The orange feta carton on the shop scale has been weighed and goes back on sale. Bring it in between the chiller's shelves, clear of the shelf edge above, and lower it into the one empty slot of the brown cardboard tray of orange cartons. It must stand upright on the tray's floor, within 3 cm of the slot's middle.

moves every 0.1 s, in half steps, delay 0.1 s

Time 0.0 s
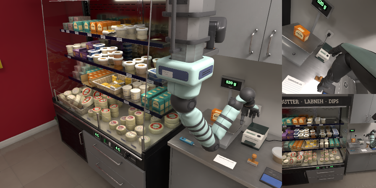C524 R654665519500600500569500572096t515488623i526605624m505606625r484606622l460602603e590676479

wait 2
Rr501490501l500498501
Rr504458494l505476507
Rr505437467l511447495
Rr503451447l512441467
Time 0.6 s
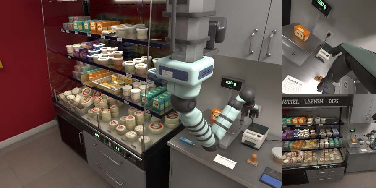C524 R654665519500600500569500572096t515488623i526605624m505606625r487574619l464585609e590676479

Rr501480455l507464454
Rl501492467
Rr500501493l499502486
Rl500501494
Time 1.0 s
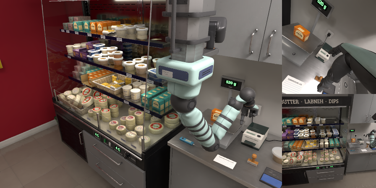C524 R654665519500600500569500572096t515488623i526605624m505606625r489540568l473537564e590676479

R499506517501500498500t500504501i500497501m500496500r500500499
R495514543503500497500t500507501i499493501m500493500
R489522569504500495500t500508501i499490501m500490500
R489528587508500494500t500506500i500496500m500495500
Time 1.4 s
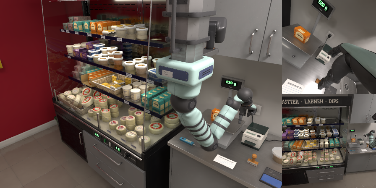C524 R653667525501600501569498572092t515493624i525599626m505601625r489540566l473537560e589677480

R486530596509500492500t500502500i500501500m500499500
R487532599508500491500t500511501i500496500m500496500r500500499l500500499
R488532600508500494500t500501500i500499500m500498500r500500501l500501500
R488532600508500494500t500504500i500499500m500498500r500501500l500501500
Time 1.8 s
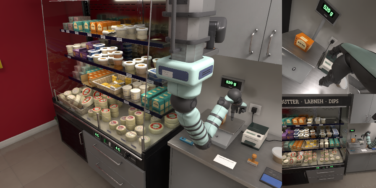C524 R651674547507600507568491572078t515502625i525594626m505595625r489540566l473538559e582678485

R490524583505500494500t500496500r500500501l500500501
R490518558503500497500t500497500
R495512540
R495510537
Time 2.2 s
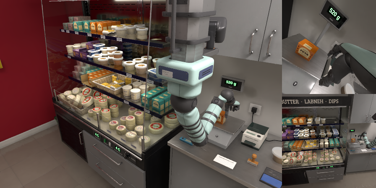C524 R649679563509599510568487572081t515499625i525595626m505595625r489540567l473538560e578677491

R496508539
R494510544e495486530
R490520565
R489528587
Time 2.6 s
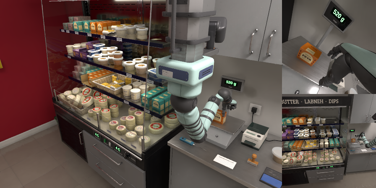C524 R648682573509599510568486572081t515499625i525595626m505595625r489540567l473538560e578675496

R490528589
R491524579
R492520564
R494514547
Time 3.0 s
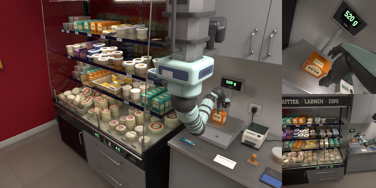C524 R646688592509599509568487572081t515499625i525595626m505595625r489540567l473538560e577670504

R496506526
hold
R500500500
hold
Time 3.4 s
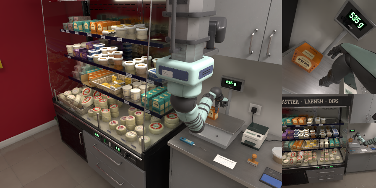C524 R645689597509599510568486572081t515499625i525595626m505595625r489540567l473538560e577667508

R500500503
R494500516
R484500531500502500500
R479500543500504500500
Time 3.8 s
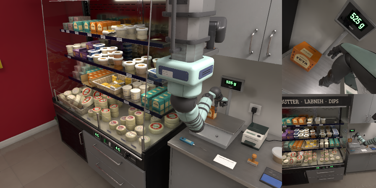C524 R644689599509599510568486572081t515499625i525595626m505595625r489540567l473538560e577666509

R477500549
R477500546501502498500
R479500540501504498500
R483500533
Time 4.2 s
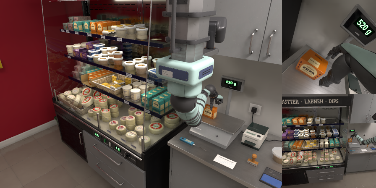C524 R639690609510599510570486570081t515499625i525595626m505595625r489540567l473538560e575661516

R488498527
R494502513
hold
hold
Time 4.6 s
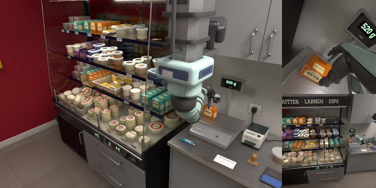C524 R637690614510599510571486569081t515499625i525595626m505595625r489540567l473538560e574658520

R499502502t500499500i500501500
R494510510t500503500i500498500m500496500
R487520518499502502500t500506500i499494500m500493500
R490530515t500510500i499491500m500490500
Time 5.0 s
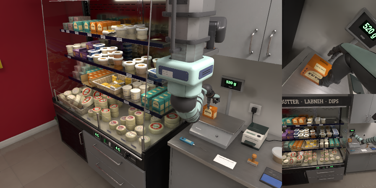C524 R636691615510599510571486569078t515500625i525594626m505592625r489540567l473538560e574657520

R496534507500502500500t500510500i499490500m500490500
R499530502t500510500i499490500m500489500
R499522502t500510500i499490500m500490500
R498514499t500504500i499494500m500499500
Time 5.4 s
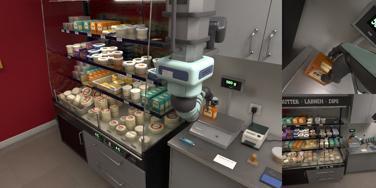C524 R635698617510599510572486568054t515512625i524582626m505581626r489540567l473538560e573657521

Ri500501499m500499499r500500499l500500499
Rt501511498i500498499m500495498r500500497l500500497
Rt501518497i499492499m500490497
Rt501516498r500500497l500500497
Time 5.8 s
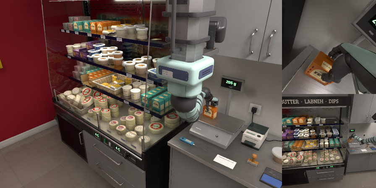C524 R635699617510599510572486568052t515514624i524582625m505581625r489540565l473538558e573657521

Rt501519497i499488499m500486498r500500497
Rr500500497l500500498
Rr500500497l500500498
Rr500500497l500500498
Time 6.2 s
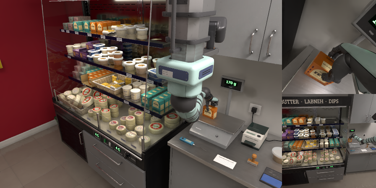C524 R635699617510599510572486568051t515515624i524581625m505581625r489540561l473538555e573657521

hold
R500500497r500501498l500501498
R500484494
R500466487
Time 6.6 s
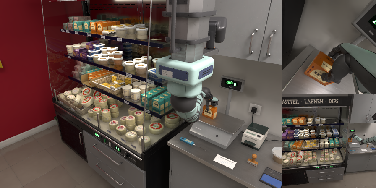C524 R635698616510599509572487568051t515514624i524580625m505580625r488541558l473538553e573657521

R501454464i499491499m500488497r500501498l500501499
R500458435
R498478409500498500500
R498490401500496500500
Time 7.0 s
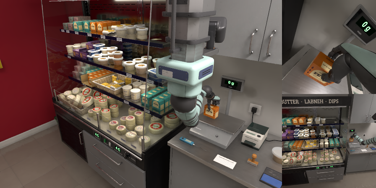C524 R634691605510599510571486569051t515513624i523580625m505579625r488542556l472539552e571662516

R499496397500494500500
R499498399
R499498405499496502500
R499498418
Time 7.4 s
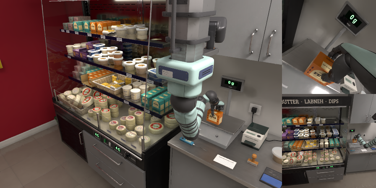C524 R634691583510599511569486571051t515513624i523580625m505579625r488542556l472540552e569675502

R501498430500498500500
R501498446500498500500
R503498469
R504498493
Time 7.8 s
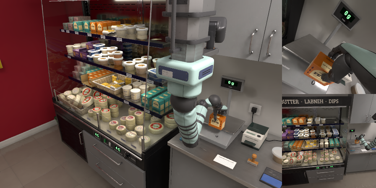C524 R633691568509599511568486572051t515513624i523580625m505579625r488542556l472540552e567680492

hold
hold
hold
hold
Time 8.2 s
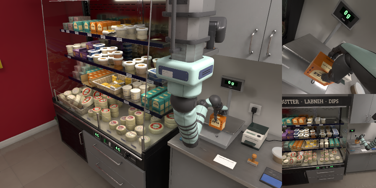C524 R633691568509599511568486572051t515513624i523580625m505579625r488542556l472540552e567680492

hold
R503498503
hold
hold
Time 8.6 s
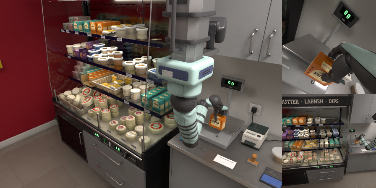C524 R634691568509599510568486572051t515513624i523580625m505579625r488542556l472540552e567680492

hold
B499501500
B494503500
B487507500
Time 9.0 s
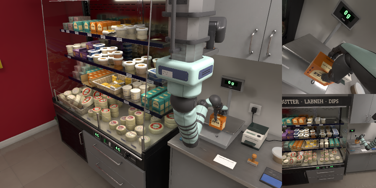C524 R633691568509599510568486572051t515513624i523580625m505579625r488542556l472540552e567680492

R498500499 B480510500
B474514500
B469517500
B464520500
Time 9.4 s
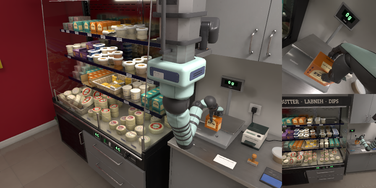C524 R623691565509599510568486572051t515513624i523580625m505579625r488542556l472540552e558680489

B458523500
B453525499
B449527499
B446529500
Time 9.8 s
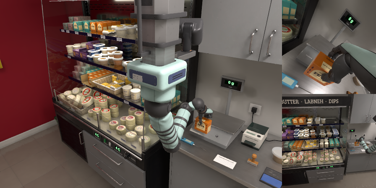C524 R602691558509599510568486572051t515513624i523580625m505579625r488542556l472540552e539680483

B443531500
B441532500
B440532500
B439532499
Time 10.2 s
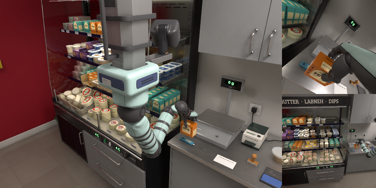C524 R574691548509599510568486572051t515513624i523580625m505579625r488542556l472540552e511680474

B439533499
B440533500
B441532500
B442531500
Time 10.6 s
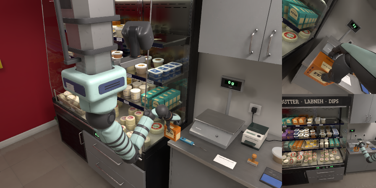C524 R545691539509599510568486572051t515513624i523580625m505579625r488542556l472540552e482680464

B445529500
B449527500
B453525499
B457523499
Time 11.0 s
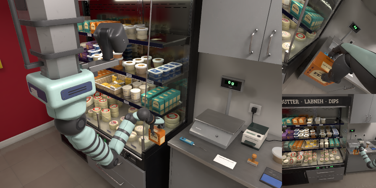C524 R519691530509599510568486572051t515513624i523580625m505579625r488542556l472540552e455680455

B462521500
B468518500
B474514500
B480511500
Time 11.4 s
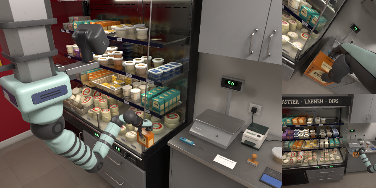C524 R501691525509599510568486572051t515513624i523580625m505579625r488542556l472540552e436680449

B486508500
B492504500
hold
B501503500
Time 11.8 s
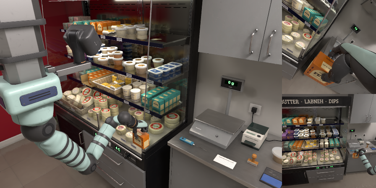C524 R495691523509599510568486572051t515513624i523580625m505579625r488542556l472540552e429680447

B502507500
B502511500
B503515500
B503519500
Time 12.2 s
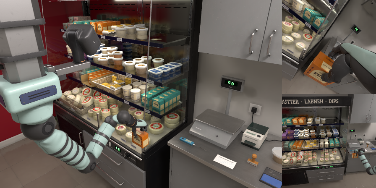C524 R494691526509599510568486572051t515513624i523580625m505579625r488542556l472540552e427680449

B504523500
B505526500
B506529500
B506533500
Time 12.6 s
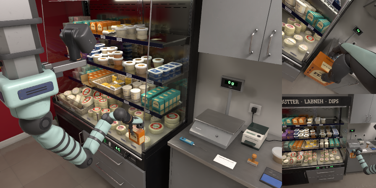C524 R487691534509599510568486572051t515513624i523580625m505579625r488542556l472540552e422680457

B507537500
B507540500
B508542500
B509545500
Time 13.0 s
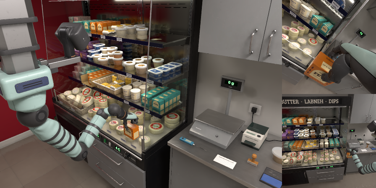C524 R477691548509599510568486572051t515513624i523580625m505579625r488542556l472540552e412680471

B509549500
B510552500
B510554500
B511557501
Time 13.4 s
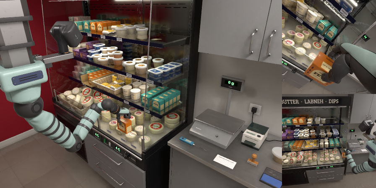C524 R464691567509599510568486572051t515513624i523580625m505579625r488542556l472540552e399680489

B511559501
B512561500
B512563500
B512565500
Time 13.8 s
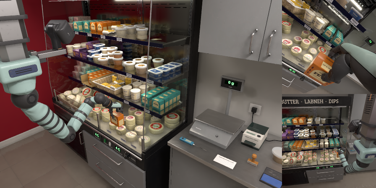C524 R448691589509599510568486572051t515513624i523580625m505579625r488542556l472540552e384680511

B513566500
B513568500
B513569500
B514570500
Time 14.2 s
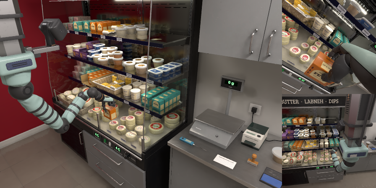C524 R430691614509599510568486572051t515513624i523580625m505579625r488542556l472540552e366680535

B514571500
B514572501
B513572501
B514572500
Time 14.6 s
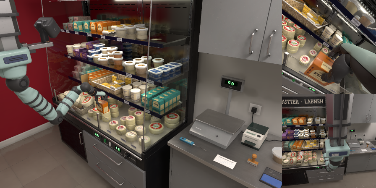C524 R411691641509599510568486572051t515513624i523580625m505579625r488542556l472540552e347680562

B514572500
B514573500
B514573500
B514572500
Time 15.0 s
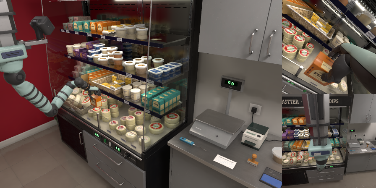C524 R392691668509599510568486572051t515513624i523580625m505579625r488542556l472540552e328680589

B513570500
B513569500
B513568500
B513567500
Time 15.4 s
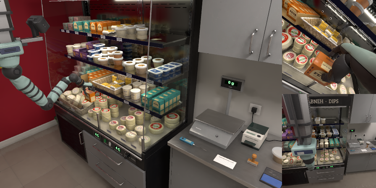C524 R373691694509599510568486572051t515513624i523580625m505579625r488542556l472540552e309680615

B512566501
B512564501
B512561500
B512559500
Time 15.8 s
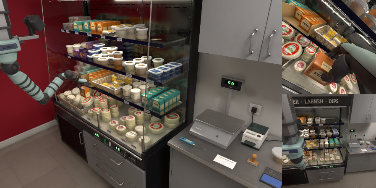C524 R356691719509599510568486572051t515513624i523580625m505579625r488542556l472540552e291680640

B511557500
B510555500
B510553500
B510550500
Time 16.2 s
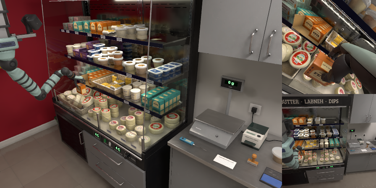C524 R341691740509599510568486572051t515513624i523580625m505579625r488542556l472540552e276680661

B509547500
B508544500
B507540500
B507537500
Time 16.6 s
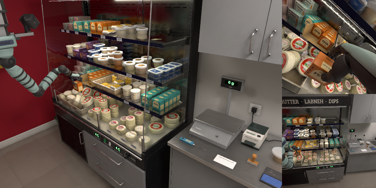C524 R328691757509599510568486572051t515513624i523580625m505579625r488542556l472540552e263680679

B507534500
B506530500
B505527500
B504523500
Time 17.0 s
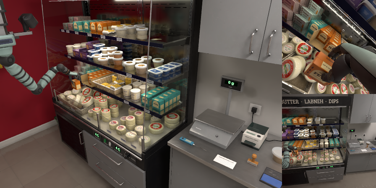C524 R320691769509599510568486572051t515513624i523580625m505579625r488542556l472540552e254680692

B504520500
B503516500
B502512500
B502508501
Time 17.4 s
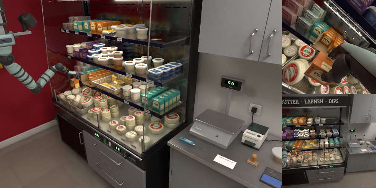C524 R315691776509599510568486572051t515513624i523580625m505579625r488542556l472540552e249680699

B501504500
hold
hold
hold
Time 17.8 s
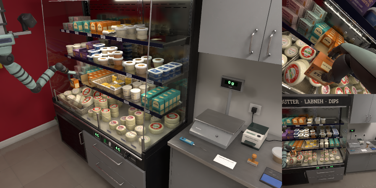C524 R314691777509599510568486572051t515513624i523580625m505579625r488542556l472540552e248680701

hold
R506496521
R511498543
R515498563
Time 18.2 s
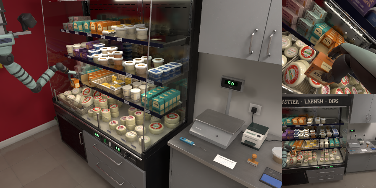C524 R315691780509599510568487572051t515513624i523580625m505579625r488542556l472540552e248680702

R518498568502500501500
R520496567502498501500
R520496557
R521496547
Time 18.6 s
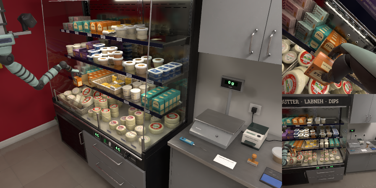C524 R319691794508599510567487573051t515513624i523580625m505579625r488542556l472540552e252675708

R520494535
R511494518
R503496505
hold
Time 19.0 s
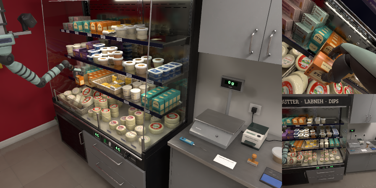C524 R322691800508599510567487573051t515513624i523580625m505579625r488542556l472540552e256671712

hold
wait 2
R500496500
R500494500
hold
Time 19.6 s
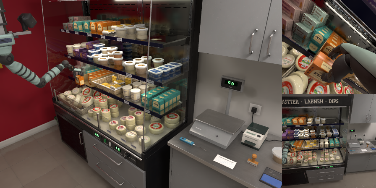C524 R322691800508599511567487573051t515513624i523580625m505579625r488542556l472540552e256672712

hold
R500496500
hold
R505498504
R512498510498500499500
R519496518
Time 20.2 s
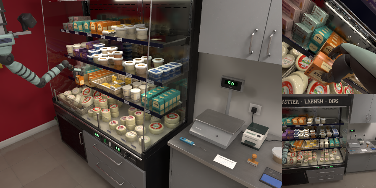C524 R322691800508599511567487573051t515513624i523580625m505579625r488542556l472540552e256671712

R522496524
R526498525
R526498525
R525496526
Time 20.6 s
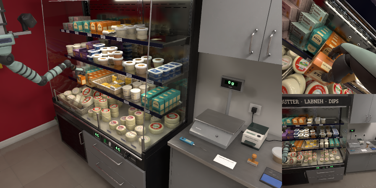C524 R326691805508599510567487573051t515513624i523580625m505579625r488542556l472540552e259667715

R525496526
R525496526
R523498525
R522498524
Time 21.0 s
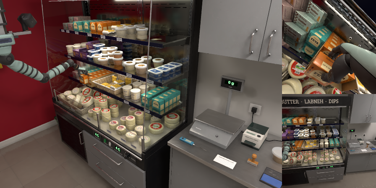C524 R332692811508599510567487573051t515513624i523580625m505579625r488542556l472540552e264662719

R520500520
R515504516
R509510511
R505510507
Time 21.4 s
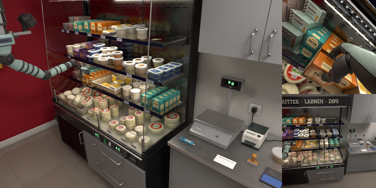C524 R336693815508599510567487573051t515513624i523580625m505579625r488542556l472540552e267656723

R503508503
R502504501
hold
hold
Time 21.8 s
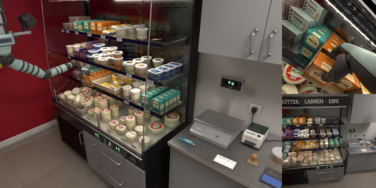C524 R337695816509599510567487573051t515513624i523580625m505579625r488542556l472540552e267655723

hold
hold
R500500500
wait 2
R500502500t500511499i500496500m500494499r500501500
Rt500499500i500499500m500499500r500500501
Ri500501500m500501500r500499500
hold
Rt500501500i500501500m500501500r500500499
R498502499t500499500i500501500m500502500
Rt500497500i500504500m500504500
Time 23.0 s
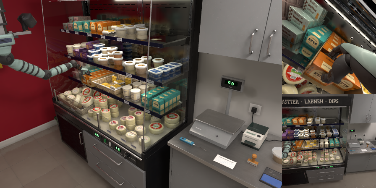C524 R337695816509599510567487573055t515511624i524581625m505581625r488541556l472540552e267655723

Rt500497500m500504500
Ri500502500m500504500
Rm500504500
R502492501
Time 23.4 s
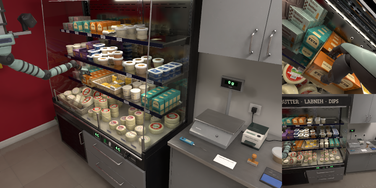C524 R337696816509599510567487573061t515508624i524585625m505583625r488542555l472540552e267656723

R502478501
R495464496m500503500
R481464482m500499500r500499505l500499503
R463474463t500501500m500498500l500499504
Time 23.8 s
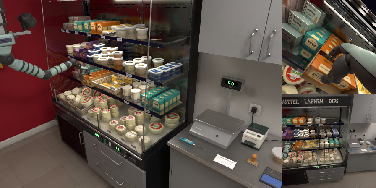C524 R336690815509599510567487573063t515508624i524585625m505587625r488542555l472539552e267656723

R449488446r500499505l500499505
R441498437r500499506l500499504
R441502439l500499503
R447502445r500500504l500500502
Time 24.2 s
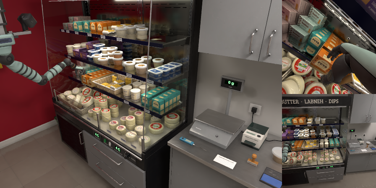C524 R324687803509599511567486573061t515509624i524585625m505585625r489540563l473538558e259667716

R454502453
R461502459l500500501
R468500467
R480502478
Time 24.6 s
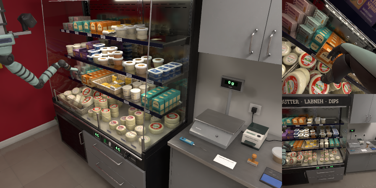C524 R314687793509599511567486573061t515509624i524585625m505585625r489540566l473538559e251674711

R492502491
hold
hold
hold
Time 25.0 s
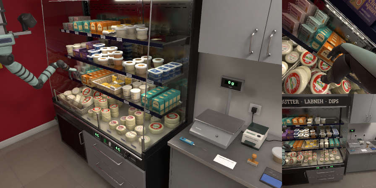C524 R313687791509599510567487573061t515509624i524585625m505585625r489540566l473538559e249674711

hold
hold
hold
hold
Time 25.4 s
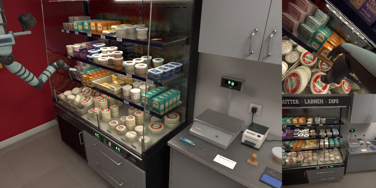C524 R313687791509599510567487573061t515509624i524585625m505585625r489540566l473538559e249674711

hold
hold
hold
hold
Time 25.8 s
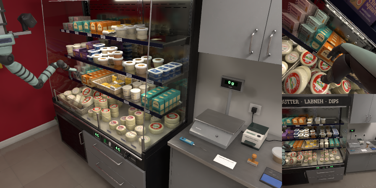C524 R313687791509599510567487573061t515509624i524585625m505585625r489540566l473538559e249674711

done
